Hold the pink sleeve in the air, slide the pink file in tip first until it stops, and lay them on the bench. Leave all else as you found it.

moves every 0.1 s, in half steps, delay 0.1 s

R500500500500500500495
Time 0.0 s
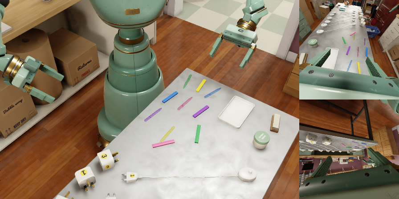C547 R423680434580559491502512599110e362636508 L566680468448551431423507564110e602641577

R500500500492494500500 L499500498500502498500
R500498500481486503490 L495502495503502497491
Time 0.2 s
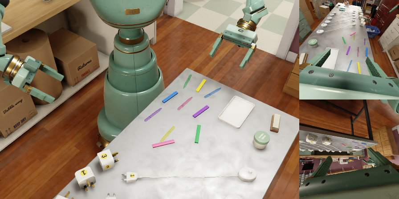C547 R423680434580559491502513599105e362636508 L566680468448551431423507564110e602641577

R500498502462472505500 L489504487506506491500
R500498502443456506495 L481506479508510485493
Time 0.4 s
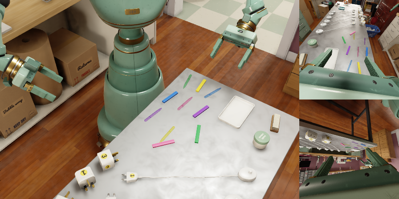C547 R423680434580560491495522597100e363637508 L565681467448553433424508565101e602641575

R500502500428446509500 L475510469511514482500
R500500500417440510495 L468512461513514483493
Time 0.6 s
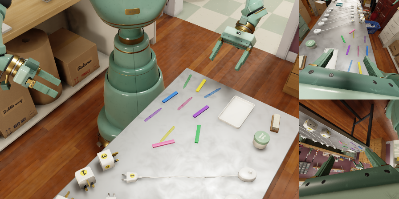C547 R423680434580559491478543588095e363638509 L563682464449558437428510568094e603641571

R500500500413436511500 L466512456513516483500
R500500502411434511495 L464512456513518483492
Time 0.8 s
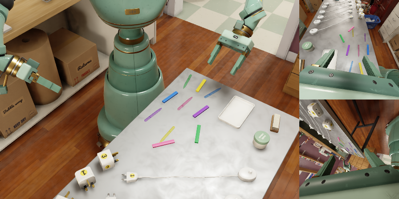C547 R423680434580559491459565564090e365640509 L559683460449564442432511573087e602642564

R500500502411434511500 L464512454513518483500
R500500500411434511495 L464514454515518483493
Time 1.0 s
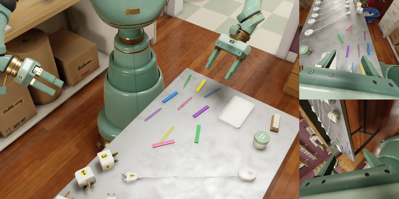C547 R423680434580559491445579528085e366642510 L555685455449570449438512578079e600644556

R500500500413436511500 L464512456515518483500
R502500500413436511495 L464512456515518483493
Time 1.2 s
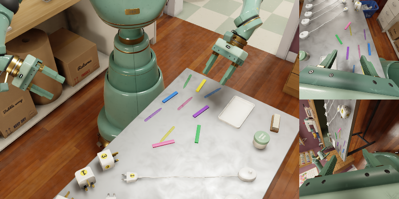C547 R423680434580559491440579488080e368644510 L552686450451575456444511582072e597645547

R500498500413434511500 L464512456512518484500
R500500502411434511495 L462512453512520486492
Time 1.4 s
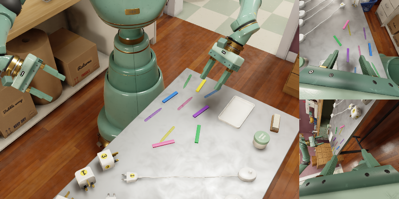C547 R423680434580559491444567451075e369647511 L548688445452580464450510586065e593645538

R500500502413438509500 L466512456514520487500
R501500502419440511495 L467510461514520487495
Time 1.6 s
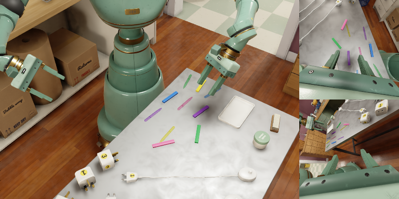C547 R423681434580559491462538416070e372650511 L543689439454585473459507591057e585644525

R502498500430448509500 L473508468513518489500
R500498500445458507495 L478506474513516491500
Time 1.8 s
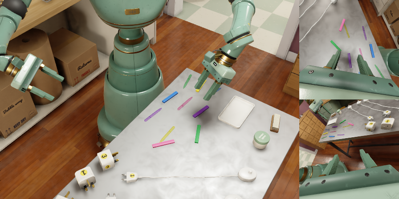C547 R423680434580560491475519405065e373650511 L541690436455587479465505593052e583643521

R500500502462472505500 L484504482510514494500
R500498500477484502500 L490502489505508495500
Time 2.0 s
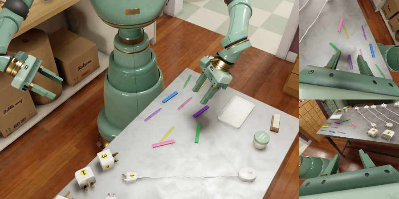C547 R423680434580559491489501401060e375652511 L538691434457589485470501595052e577641514

R501500502487492501500 L495500495503504497500
R502498500496496501500 L499498498500502498497
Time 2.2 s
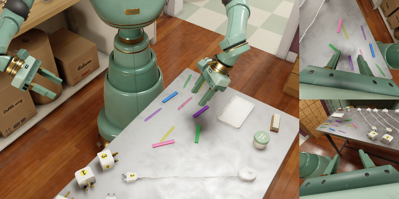C547 R423680434580559491493494400060e375652511 L538691433458590488473500596052e575640511

Re506504500
R500498500500500500500
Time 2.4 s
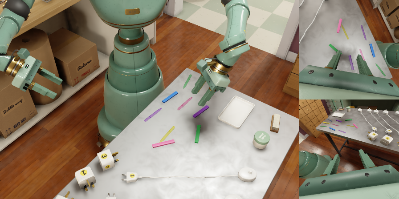C547 R423680434580560491495493400060e375652511 L538691433458590489473500596049e574639510

R500500502
hold
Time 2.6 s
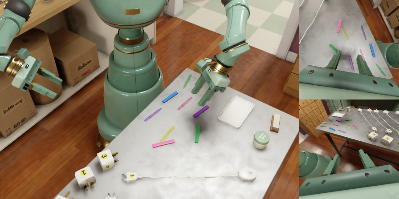C547 R423680434580559491494493400060e376653511 L538691433458590488473500596049e574639510

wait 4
Re496506499 Le504510501
R500496500 L501498502
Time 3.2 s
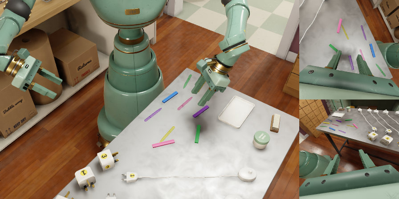C547 R423680434580560491494493400060e376653511 L537691433458590488473500596049e574639510

Re492514498 Le510516500
Re490516498 L500496500e511516499
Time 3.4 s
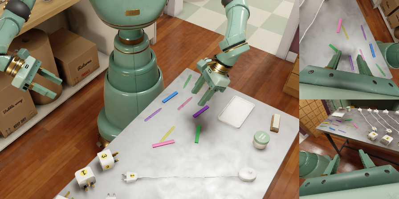C547 R423681434580560491494493400060e375654511 L538691433458590488473500596049e574641510

Re488520499 Le511520497
Re488518497 Le513518497
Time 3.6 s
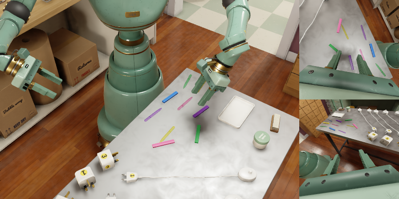C547 R423680434580560491494493400060e374656510 L538691433458590488473500596049e576643510

R500498502e488522497 Le513522497
Re486524497 L500498502e516524496
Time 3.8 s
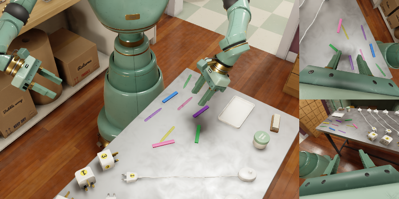C547 R423680434580560491494493400060e373657510 L538691433458590488473500596049e577644510

Re485524494 Le516524494
Re483524494 Le516526492
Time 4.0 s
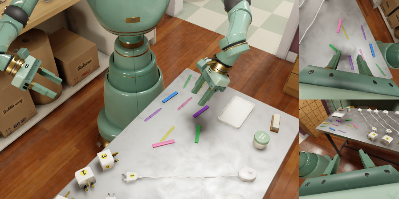C547 R423680434580560491494493400060e371661509 L538691433458590488473500596049e579648509

Re484526492 Le516528492
R500498502e484528492 Le519528490
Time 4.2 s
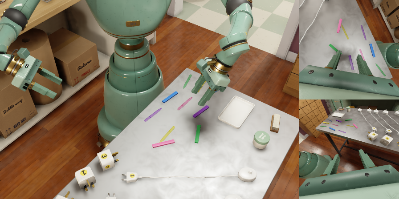C547 R423680434580560491494493400060e370662509 L538691433458590488473500596049e580650509

Re482528491 Le519528490
Re482526489 L500498502e517528488
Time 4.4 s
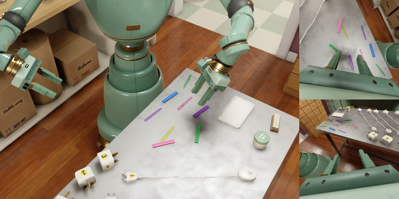C547 R423680434580560491494493400060e368667508 L538691433458590488473500596049e583654507

Re483524487 Le517528488
Re484526488 Le516526487
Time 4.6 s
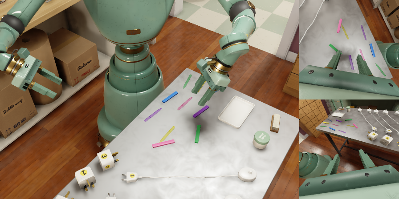C547 R423680434580560491494493400060e367668507 L538691433458590488473500596049e584656506

R500498502e484524488 Le517524488
Re484524488 Le524510487
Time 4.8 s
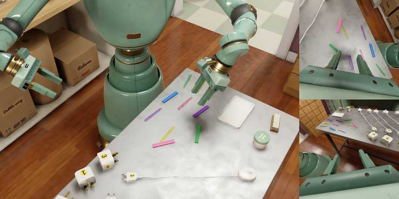C547 R423680434580560491494493400060e365671506 L538691433458590488473500596049e586658505

Re484522488 Le534490488
Re484522488 Le538478489
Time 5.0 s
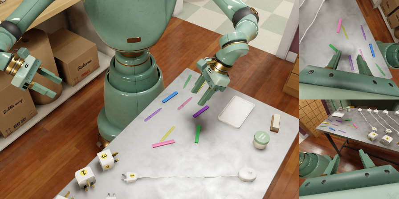C547 R423680434580560491494493400060e363673505 L538691433458590488473500596049e588660504

Re485522486 L500498502e535476490
Re487522486 Le531478491
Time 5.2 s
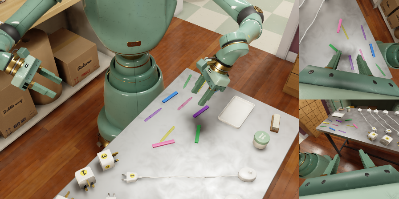C547 R423680434580560491494493400060e362675503 L538691433458590488473500596049e592658503

Re487522486 Le527482492
Re487522486 Le523486491
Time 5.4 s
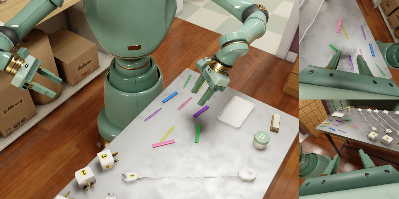C547 R423680434580560491494493400060e359679501 L537691433458590488473500596049e596654501

R500500502e487522486 L500500502e518492492
Re487520486 Le516494492
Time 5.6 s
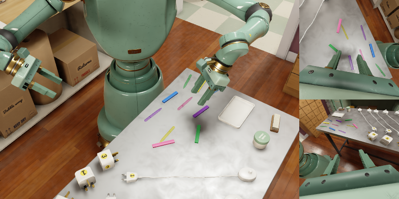C547 R423680434580560491494493400060e359680500 L537691433458590488473500596049e597654501

Re489520485 Le514496493
Re491516487 L502500500e510498494
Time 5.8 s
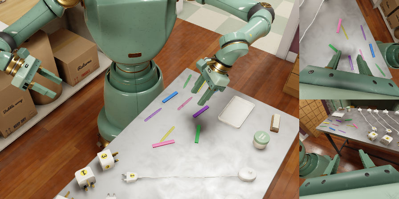C547 R423680434580560491494493400060e357682499 L537691433458590488473500596049e599653500

Re494512490 Le507496496
R500500502e496510493 L500500502e505496497
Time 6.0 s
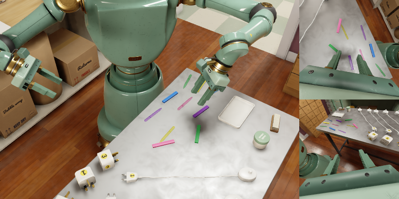C547 R423680434580560491494493400060e356684497 L538691432458590488473500596049e601653499

R500502502e496510493 Le505498497
Re497508495
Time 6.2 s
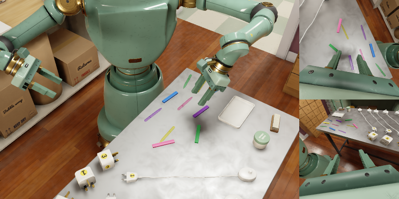C547 R423680434580560491494493400060e356684497 L538691433458590488473500596049e601652499

L500502500
Re499504498 Le502498499
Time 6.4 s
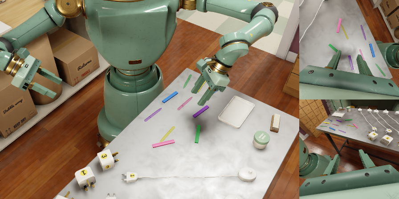C547 R423680434580560491494493400060e355685496 L538691433458590488473500596049e601653498

hold
hold
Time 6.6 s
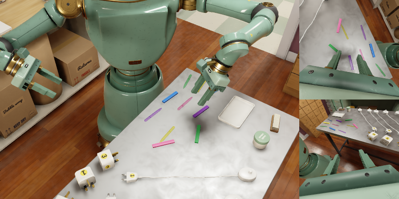C547 R423680434580560491494493400060e355686496 L537691433458590488473500596049e602652498

hold
hold
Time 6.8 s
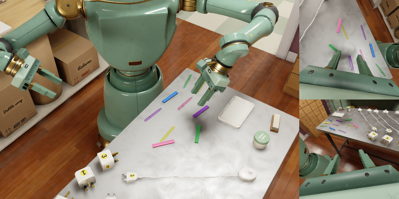C547 R423680434580560491494493400060e355686496 L538691432458590488473500596049e602652498

hold
R514504501498498501500 L497502497
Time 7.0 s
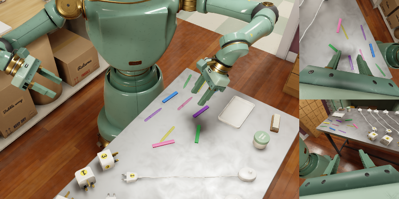C547 R423680434580560491494493400060e355686496 L538691433458590488473500596049e601652498

R532510506495498505497 L493504494500500500497
R557518510491496510500 L489508487
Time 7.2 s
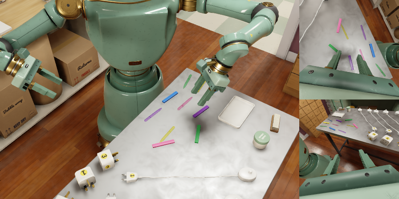C547 R424681434580560491495492400060e356686495 L537691432458590488473500596049e601652498

R579524514488492514500 L484512480
R593526515486490515500 L476518471
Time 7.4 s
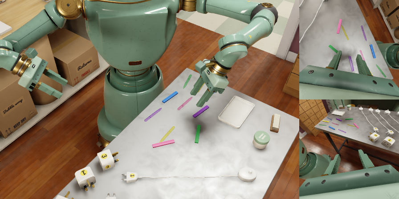C547 R429682435578562490496489401057e357688493 L536692431458590488473500596046e600653497

R599528516484490515497e551530453 L471520466500500500497
R603530517484490515500e560532449 L468522463
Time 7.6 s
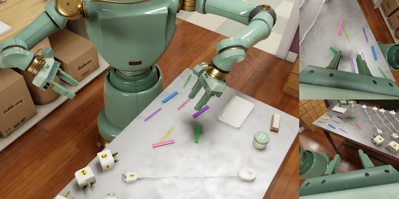C547 R439685437575566490501484401057e361690489 L534694428458590488473500596046e598653494

R605530518484490516500e565526446 L468522463500498502497
R603530517484490516500e569520445 L470524464
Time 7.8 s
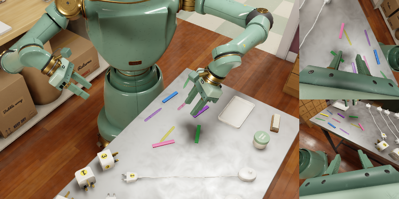C547 R452689439571570489507478403054e371694481 L530697423458590489473499596040e592655489

R602530519484490516496e578518445 L470522464498500500500
R602530519485488517500e583514449 L468522461
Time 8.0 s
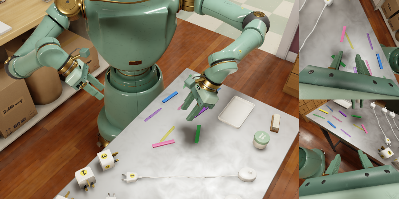C547 R460692440568573488511474404054e374695478 L527699420457590489473499596040e591656487

R603528517485488517500e589510450 L468522463498500500496
R603528517485488517500e594506455 L473522468
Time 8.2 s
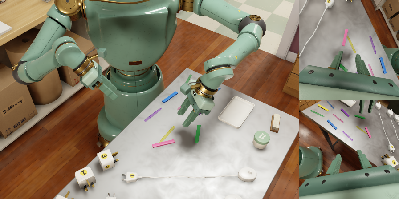C547 R471695442564576487516470406050e383696472 L524701416458590489473500596040e586657483

R603530517485488517497e598504461 L476524471
R603530517487488517500e601502467 L481524477
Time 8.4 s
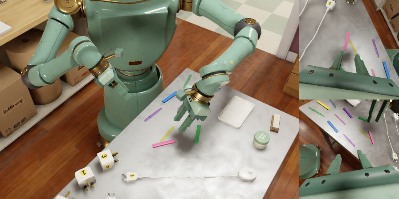C547 R484699444559580485524465409047e398697465 L521704412458590489473500596036e581659480

R601530517488488516500e601500474 L485526484
R593526517488490516500e595496483 L492520490
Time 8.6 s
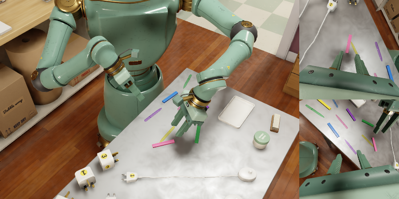C547 R492701445555582484529464411047e403697464 L519706410458590489473500596036e579659479

R579522516490490514500e583496490 L495514495
R555516512493492511500e559496494 L498508500
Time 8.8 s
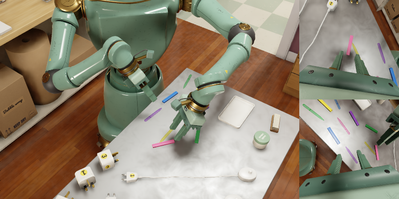C547 R502704447551584483534462414047e414697462 L518709409458590489473500596036e578661478

R535510507495496505500 L500506502
R516504502
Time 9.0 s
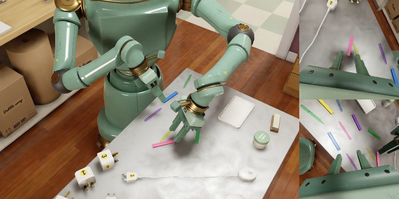C547 R509706448548586483539461416047e420696461 L518710408458590488473500596036e577661478

hold
R500500500500500500500
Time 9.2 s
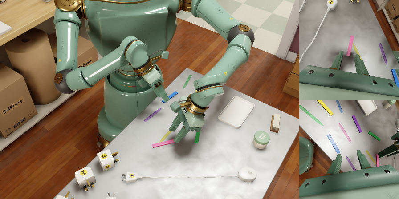C547 R511707448548586482539460417047e422696461 L518710408458590488473500596036e578662478

hold
hold
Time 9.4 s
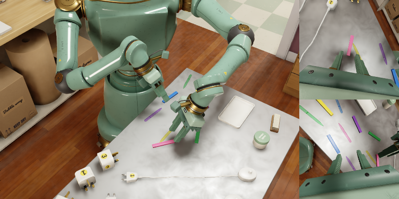C547 R511707448548586482539460417047e423696461 L518710409458590488473500596036e578662478

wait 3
R498498501 L500498502
hold
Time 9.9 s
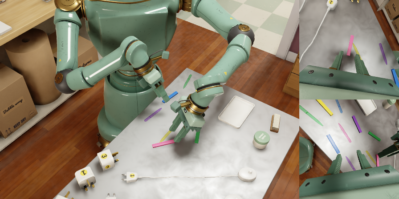C547 R511707448548586482539461417047e423696461 L518710408458590488473500596036e578662478

R500498502
hold
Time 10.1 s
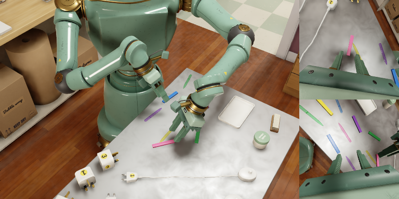C547 R511707448548586482539461417047e422696461 L518710409458590488473500596036e578662478

hold
L496506501500500500494
L493514502500500500490
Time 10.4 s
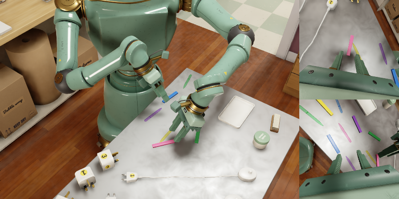C547 R511707448548586482539461417047e422696461 L518711409458590488473500596030e578662478

L493522502
L494526500
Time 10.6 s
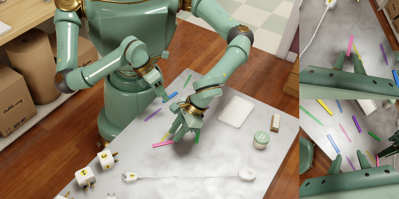C547 R511707448548586482539461417047e422696461 L517712409458590488473500596026e577662478

L494528500
L496524501
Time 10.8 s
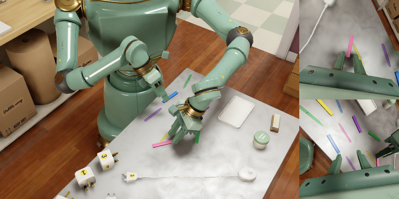C547 R511707448548586482539461417047e422696461 L516716409458590488473500596026e577665478

L498516501
L500508500
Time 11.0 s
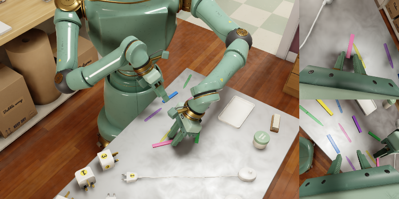C547 R511707448548586482539461417047e422696461 L516718409458590488473500596026e576665477

hold
hold
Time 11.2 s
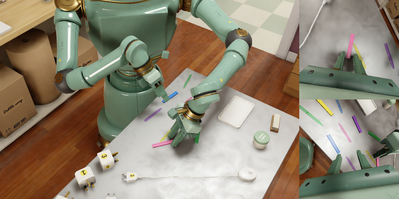C547 R511707448548586482539460417047e422696461 L516718409458590488473500596026e576666478

hold
L500504502500500500474
hold
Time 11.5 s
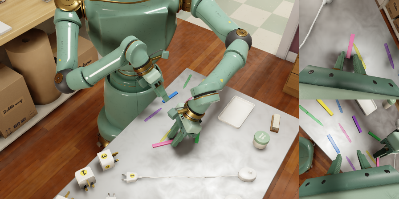C547 R511707448548586482539460417047e422696461 L516718409457590488473500596021e576666478

L500504500
hold
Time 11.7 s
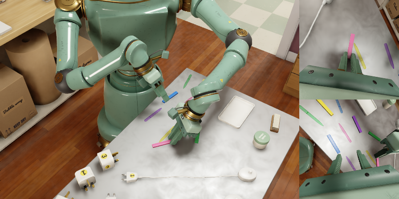C547 R511707448548586482539461417047e422696461 L516718409457590488473500596011e576666478

R502500500500498502497 L500498500
R504500501500496506500 L500488500
R508502500501494513500 L502474500
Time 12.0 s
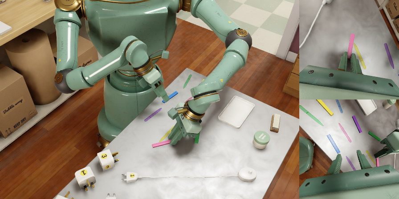C547 R511707448548586482540461417047e423696461 L516718409457590488473500596011e576666478

R516504500501492519500 L504458501498502500500
R525506500504488524496 L515456500494508500500
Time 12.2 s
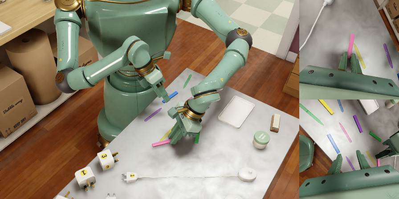C547 R511707448544588483543463418044e424694460 L516716408457590488473500596011e577665477

R529506499505486528500 L525462498488516499500
R533508498505484528500 L540468496484522500500
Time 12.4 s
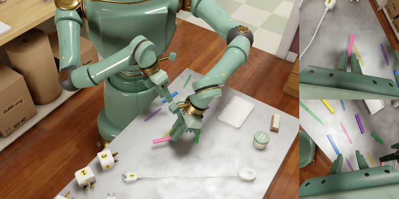C547 R514708448537592486549468419040e429690458 L517711408457590488475502597011e578663478

R536508497503484528500 L551472494480526499500
R536508497505484528496 L558476492480526499500
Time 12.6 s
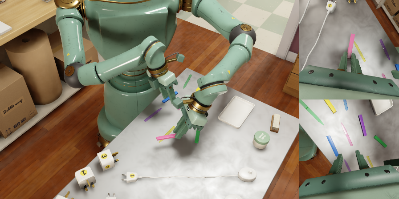C547 R517709448528595490557475422040e436685457 L521708408457589486483508598011e580662479

R533506498506484526500 L557476494478526499500
R527504500506486524500 L551478494480526499500
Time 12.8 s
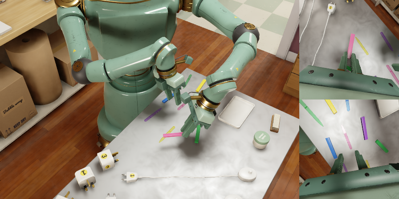C547 R521710447519598493564483425036e443680458 L527706407455588483493515599011e583662481

R518502500507486522500 L540482496482522498500
R515500500506490518500 L530488495486518499500
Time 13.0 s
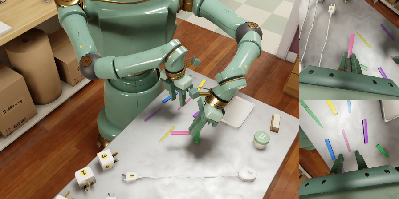C547 R524711447510599497569491428036e450676459 L533703406454587481502523597011e586663483

R508500500503494511500 L519492499490512498500
R504500501500496506497 L510494500494506499500
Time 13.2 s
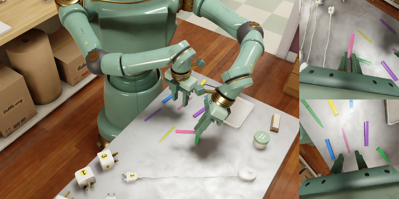C547 R526711447503600500573498431036e456673461 L536702406453586479509528596011e588663484

R502500500500498502497
hold
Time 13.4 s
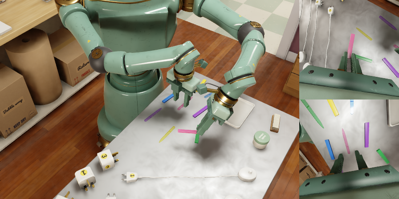C547 R526711447500600500574501433033e458672462 L538701406453586478512530595011e588663485

hold
hold
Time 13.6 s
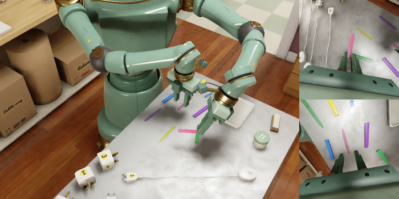C547 R527711447500600500574500433033e458672462 L538702406453586478512530595011e588663485

hold
R496506499500500500496
R493514496500500500491
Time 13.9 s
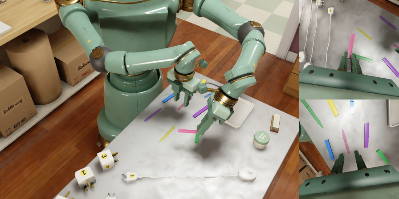C547 R527711447500600500574500433029e458672462 L538702406453586478511530595011e588663485

R489524495
R489528495
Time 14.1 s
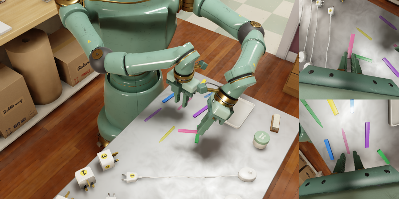C547 R526713446500600500574500433024e457673462 L538702406453586478511530595011e588663485

R491528496
R497524497
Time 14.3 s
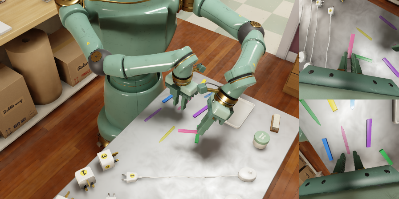C547 R525716446500600500574500433024e456676462 L538702406453586478511530595011e588663485

R498518500
R500510502498500500497
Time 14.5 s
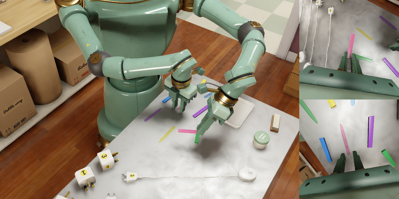C547 R524719445500600500574500432024e456678462 L538702406453586478511530595011e588663485

hold
R500504500500500500500
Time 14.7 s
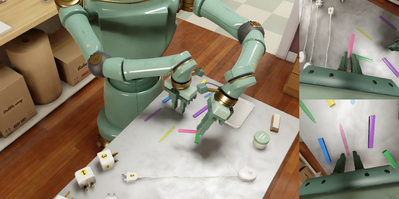C547 R524719445500600500574500433022e455678462 L538701406453586478511530595011e588663485

hold
hold
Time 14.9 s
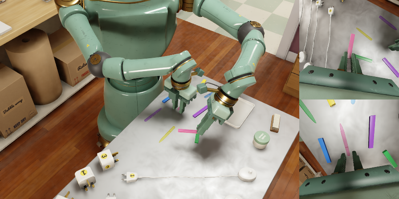C547 R524719445500600500574500433022e456678462 L538701406453586478511530595011e588663485

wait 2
R500504502500500500479
hold
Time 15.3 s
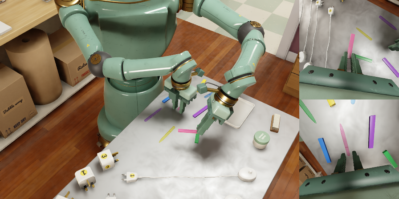C547 R524719445500600500574500433022e456678462 L538701406453586478511530595011e588663485

hold
hold
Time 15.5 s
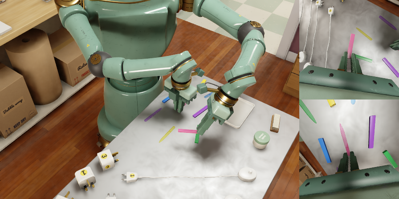C547 R524719445500600500574500433008e456678462 L538701406453586478511530595011e588663485

R500498500
R500488500e500500502 L498498500
R498474500498502500500 L494498500
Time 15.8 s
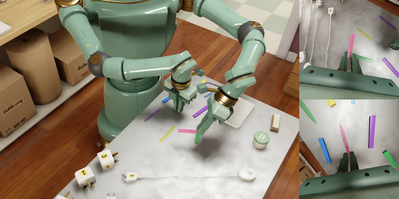C547 R524719445500600500574500433008e456677462 L538702406453586478511530595011e588663485

R494460499498504500500 L491498502
R484460490496510501500 L487498501
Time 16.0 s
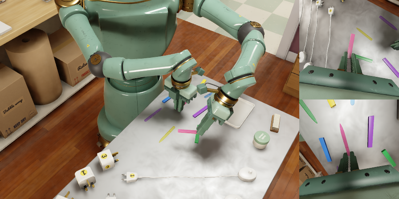C547 R524717445500600500573500432008e456677462 L537702405453586478511530595011e588663485

R473468483494520500500 L485500500
R462478472492526500500 L483500502
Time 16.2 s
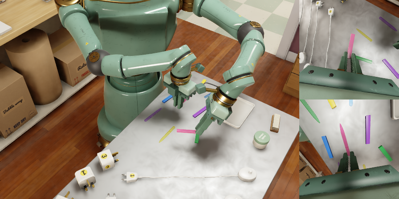C547 R522712444500600498570499429008e453673460 L536701405453586478511530595011e587663484

R450484463490530500500 L481498501
R440486458490534500500 L481498501
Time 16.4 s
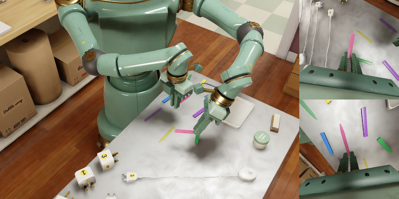C547 R519710441500600495565497424008e451672459 L534702405453586478511530595011e587663484

R435488455490534500500 L482498500
R434486452490534498500 L483498502
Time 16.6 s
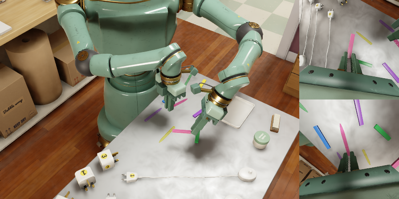C547 R511709436499600491552492415008e442670455 L532702405453586478511530595011e586663483

R434486452488534497500e442496485 L483498502
R434486452488534497500 L483498502
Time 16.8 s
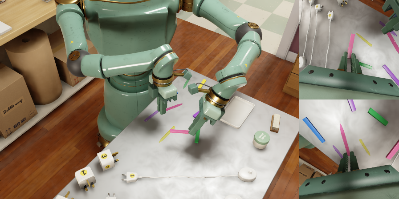C547 R506708432499599488544490411008e438669454 L531702405453586478511530595011e586663483

R435488453488532497500 L482498500
R435486453489532495500 L482498500
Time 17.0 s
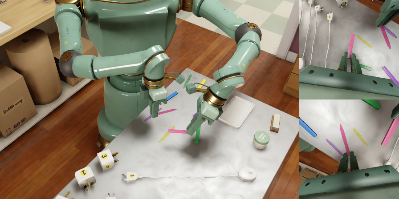C547 R498706425498599483530484406008e429669453 L529701405453586478511530595011e585663482

R435486455489534495500 L483500502
R439488456487534495500 L485500502
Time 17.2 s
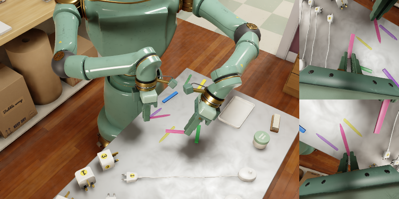C547 R491705420498598479518480404008e424668452 L527701405453586478511530595011e584663482

R450490461487532495500 L485498502
R465490467489528493500 L485498500
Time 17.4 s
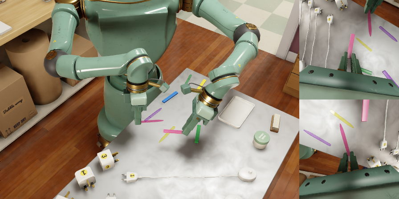C547 R486704417497597476509476403008e421667452 L525702405453586478511530595011e584663482

R480492472491524494500 L487498501
R492494482493518496500 L491500502
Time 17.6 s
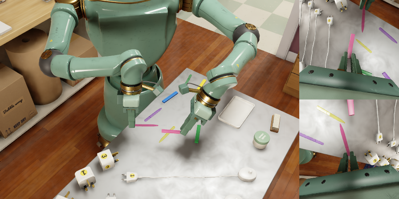C547 R482703412497596472496472404008e417667452 L524701405453586478511530595011e583663481

R500496490494510499500
R505496495 L498498501
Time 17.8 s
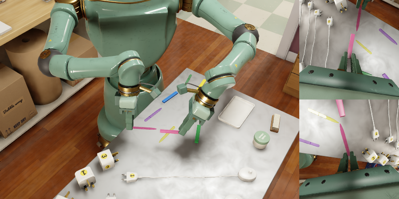C547 R481703411496595470490470405008e417667452 L523702405453586478511530595011e582663481

R506498500
hold
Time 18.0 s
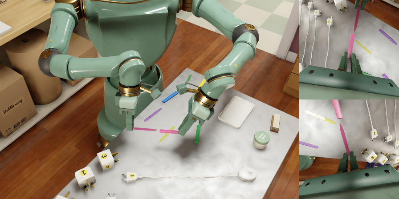C547 R482703410496595469489469406008e418667452 L523702405453586478511530595011e582663481

hold
hold
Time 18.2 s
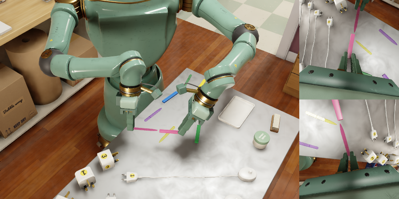C547 R482703410496595469489469406008e418666452 L523702405453586478511530595011e582663481

R502498499500500498500
R505498497
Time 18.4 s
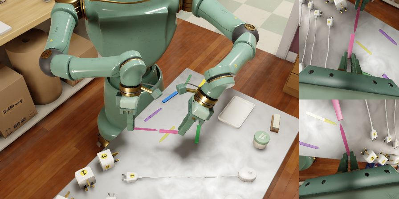C547 R482703410496595469489469406008e419667452 L523701405453586478511530595011e582663481

R507498498502500499500
R504498499
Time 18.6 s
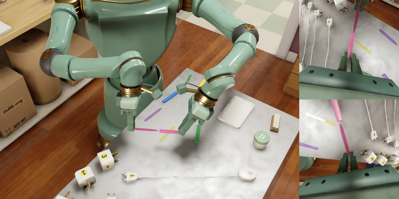C547 R483703410497595470489469405008e419667452 L523702405453586478511530595011e582663481

R502498499500500498500
hold
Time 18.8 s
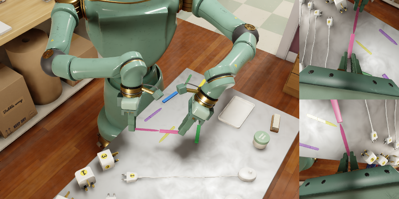C547 R483703409497595470489470405008e420667452 L523702405453586478511530595011e582663481

hold
hold
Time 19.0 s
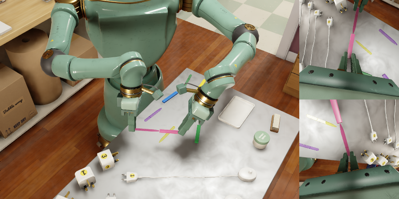C547 R483703409498595470489470405008e420667452 L523702405453586478511530595011e582663481

hold
R500498502
hold
R502496500
R504498499
R506498500
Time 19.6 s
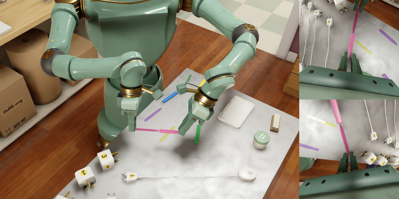C547 R484702409498595470489470405008e420667452 L523702405453586478511530595011e582663481

R508498502
R510498502 L498498501
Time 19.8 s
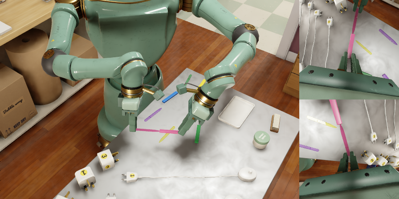C547 R484702409498595470489470405008e421666452 L523702405453586478511530595011e582663481

R512498501 L493498502
R513498499e516506502 L491498502
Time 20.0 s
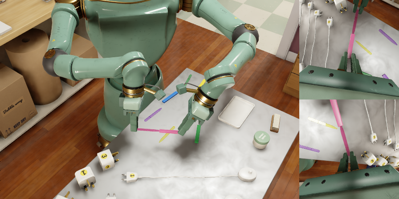C547 R486702409498595470489470405008e422666452 L522701405453586478511530595011e582663481

R511498499 L489500501
R512500501 L489500503
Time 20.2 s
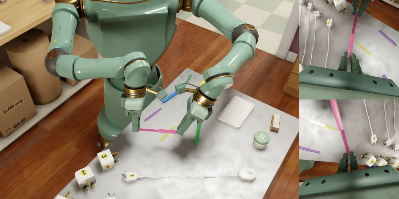C547 R487702409498596470489470405008e423667452 L521701405453586478511530595011e582663481

R512500501 L489500503
R510498500 L489498503
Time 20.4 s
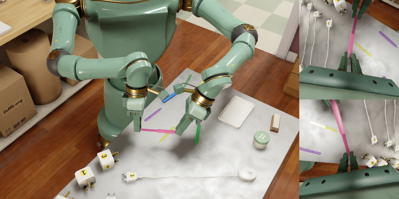C547 R488703409497596470489470405008e425667452 L520702406453586478511530595011e581663480

R510498500 L489498503
R512498501 L487498503
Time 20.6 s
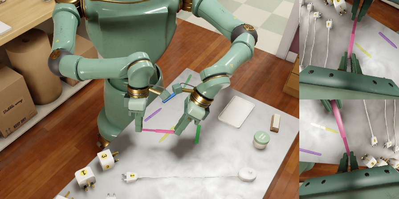C547 R489702408498596470489470405008e426667452 L519702406453586478511530595011e581663480

R513498499 L489498503
R511498499 L489498501
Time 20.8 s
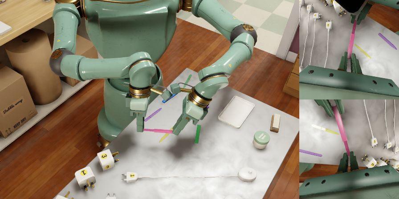C547 R490702408498595470489470405008e427667452 L518702406453586478511530595011e581663480

R510498500 L489498503
R512498501 L489498503
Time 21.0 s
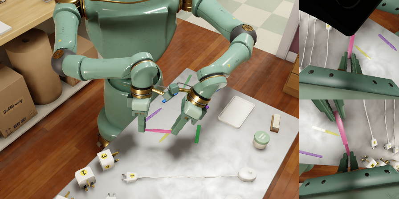C547 R491702408497595470489470405008e428667452 L517702406453586478511530595011e580663480

R512498501 L489498503
R510498500 L491498502
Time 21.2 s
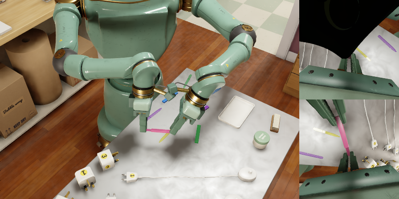C547 R493702408498596470489470405008e429666452 L516702406453586478511530595011e580663479

R506498500
R506498500
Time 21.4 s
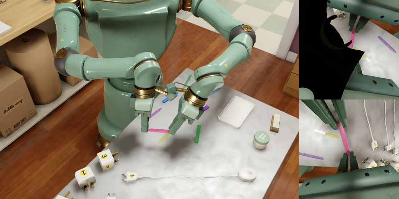C547 R494702408498595470489470405008e431666452 L515702406453586478511530595011e579663479

R506498501
R504498501
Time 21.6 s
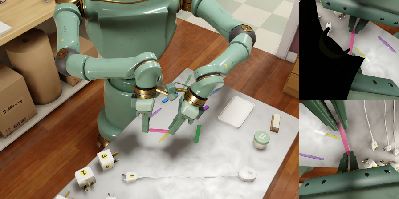C547 R495702408498595470489470405008e432666453 L515701406453586478511530595011e579663479

R504498501
R504498501
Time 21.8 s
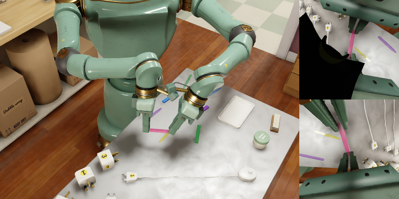C547 R495702408498595470489470405008e432666453 L515702406453586478511530595011e579663479

R506498501
R506498501
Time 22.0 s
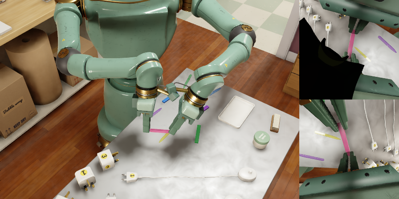C547 R495702408497595470489470405008e432666453 L515702406453586478511530595011e579663479

R508498502
R508498502
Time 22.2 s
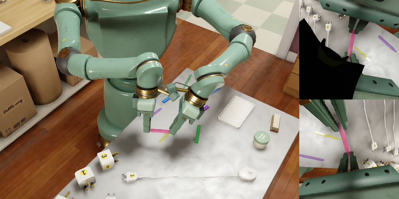C547 R495702408497595470489470405008e433666453 L516702406454586478511530595011e579663479

R500498502 L500498502500500500500
hold
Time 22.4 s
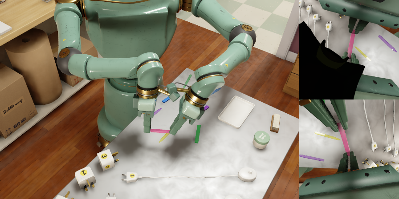C547 R496702408497595470489470405008e433666453 L516702406454586478511530595011e579663479

hold
hold
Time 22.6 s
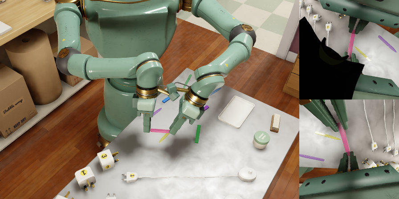C547 R495702408498595470489470405008e433666453 L516701406454586478511530595011e579663479

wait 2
R500498502500500500524
hold
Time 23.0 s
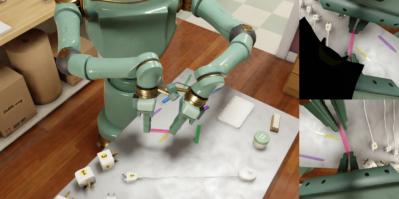C547 R495702408498595470489470405008e433666453 L516701406454586478511530595011e579663479

hold
hold
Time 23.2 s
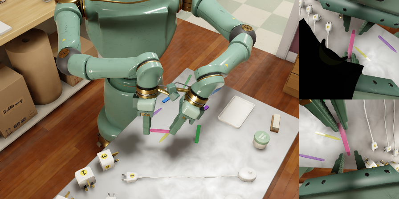C547 R495702408498595470489470405032e433666453 L516702406454586478511530595011e579663479

hold
R497494503
R492486506
R485478509 L502502500504498501500
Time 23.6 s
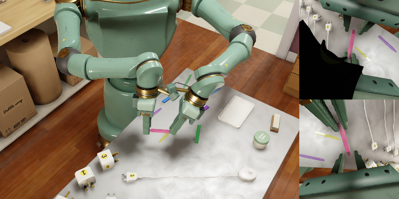C547 R495702408498595470489470405032e432666453 L516702406453586478511530595011e579663479

R481474512500500500507 L505508497508494500500
R476476515 L510518492516486500500
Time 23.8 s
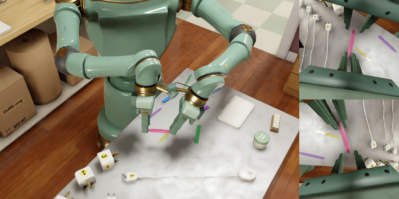C547 R493699409498595470489470405037e429664452 L516702406453586479510528595011e579663479

R469478515500500500507 L515528489522480501500
R465478518 L519538488525478500500
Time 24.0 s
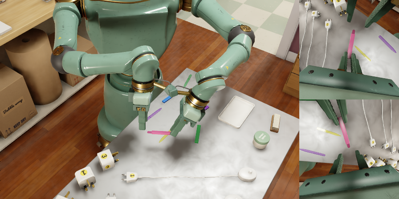C547 R492697410498595470489470405039e428663452 L517704405454587481507524597011e578663478

R460476519502502500507 L521544489527478500500
R458478520 L519544490523480500500
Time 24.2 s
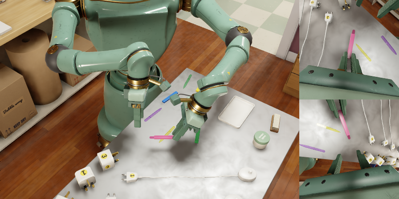C547 R488695412498595470489470405046e424662452 L519708404455588486499515599011e575663477

R460478519500500500506 L515542491519484499500
R465482516 L507534496511490499500
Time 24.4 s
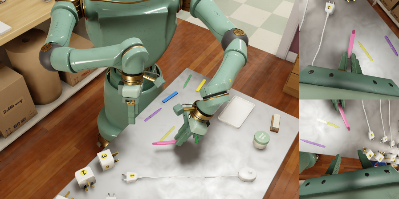C547 R484693414498595470488470405053e419660451 L521712403456589491491506599011e572665475

R472486512 L504524499504494499500
R483490510 L502514500
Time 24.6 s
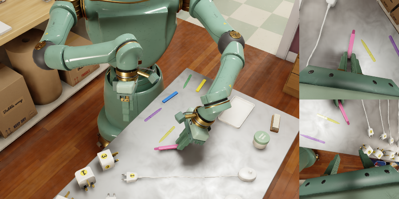C547 R479691416498595470488470405059e413658452 L522717402456590494487501599011e569667474

R490492506 L502506500
R495496503 L500504500500500500500
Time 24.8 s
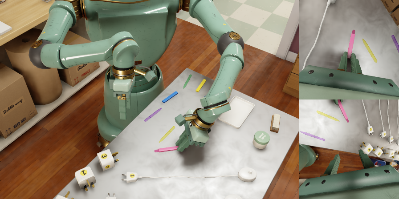C547 R478690416498595470488470405059e413658452 L522718402456590493486500599011e569667474

hold
hold
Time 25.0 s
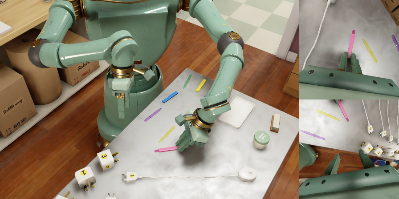C547 R477690417498595470488470405059e412657452 L522718402456590494486500599011e569667474

R500500500
hold
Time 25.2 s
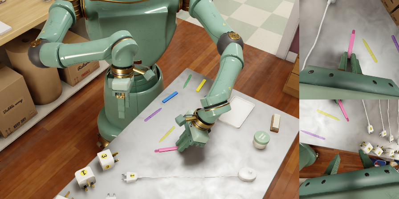C547 R477690416498595470488470405059e412657452 L522718402456590494486500599011e569667474

L500500500
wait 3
L500498502
hold
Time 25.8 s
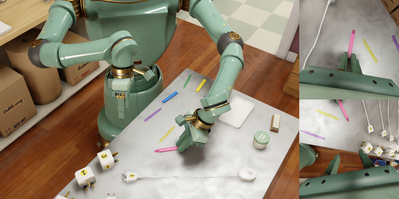C547 R477690416498595470488470405059e412657452 L522718402456590494486500599011e569667474

hold
hold
L500498500500500500515
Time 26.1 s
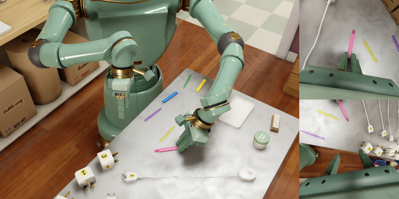C547 R477690416498595470488470405059e412657452 L522718402457590494486500599011e569667474

hold
hold
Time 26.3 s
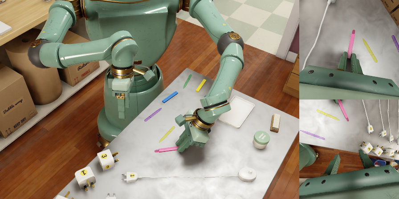C547 R477690416498595470488470405059e412657452 L522718402456590494486500599026e569667474

hold
L500498502
L500492502
L500482502500500500504
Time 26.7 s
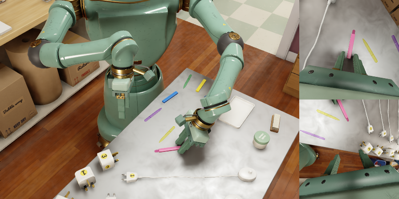C547 R477690416498595470488470405059e412657452 L522718402456590494486500599026e569667474

L500468506
L501456513500500500513
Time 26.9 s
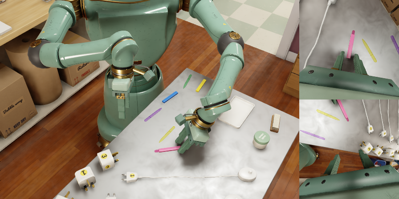C547 R477690416498595470488470405059e412657452 L522716402457590494486500599030e570665474

L502448525
L503444538500500500512
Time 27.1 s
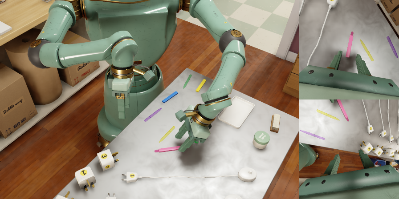C547 R477690416498595470488470405059e412657452 L522712403457590494486500599043e571664475

L505450545
L504458540502500500504
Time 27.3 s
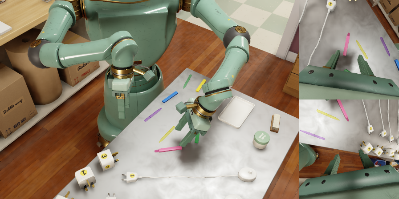C547 R477690416498595470488470405059e412657452 L522707406457590493486501599055e575661477

L502472532
L501482519
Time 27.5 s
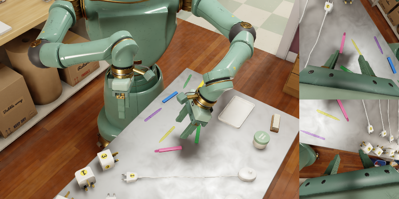C547 R477690416498595470488470405059e412657452 L523701411457590493486500599059e580659479

L500492508
L499496504500502500500
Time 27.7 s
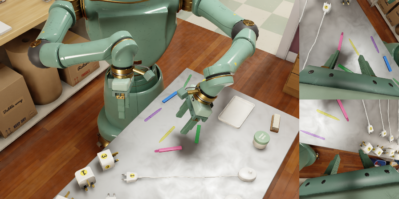C547 R477690416498595470488470405059e412657452 L523700413457590494486500599059e581658480

hold
hold
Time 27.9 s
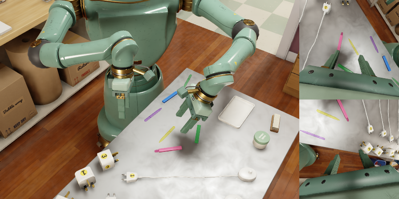C547 R477690416498595470488470405059e412657452 L523700413457590494486500599059e581658480

hold
hold
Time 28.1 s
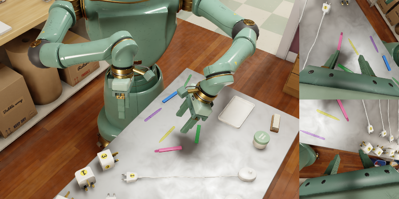C547 R477690416498595470488470405059e412657452 L523700413457590494486500599059e581658480

hold
hold
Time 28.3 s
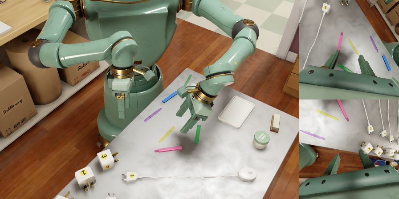C547 R477690416498595470488470405059e412657452 L523700413457590494486500599059e581658480

hold
hold
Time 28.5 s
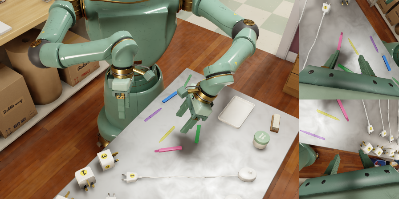C547 R477690416498595470488470405059e412657452 L523700413457590494486500599059e581658480

hold
hold
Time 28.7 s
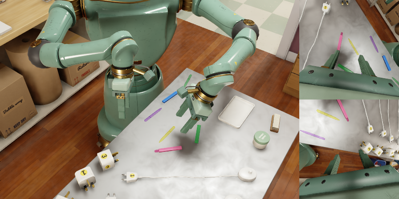C547 R477690416498595470488470405059e412657452 L523700413457590494486500599059e581658480

hold
hold
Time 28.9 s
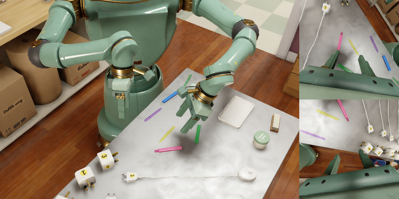C547 R477690416498595470488470405059e412657452 L523700413457590494486500599059e581658480

hold
hold
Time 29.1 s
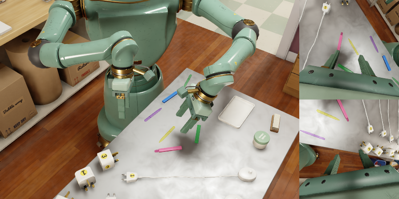C547 R477690416498595470488470405059e412657452 L523700413457590494486500599059e581658480

hold
hold
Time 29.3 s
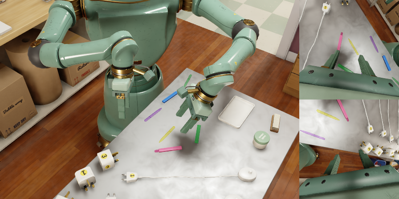C547 R477690416498595470488470405059e412657452 L523700413457590494486500599059e581658480

done
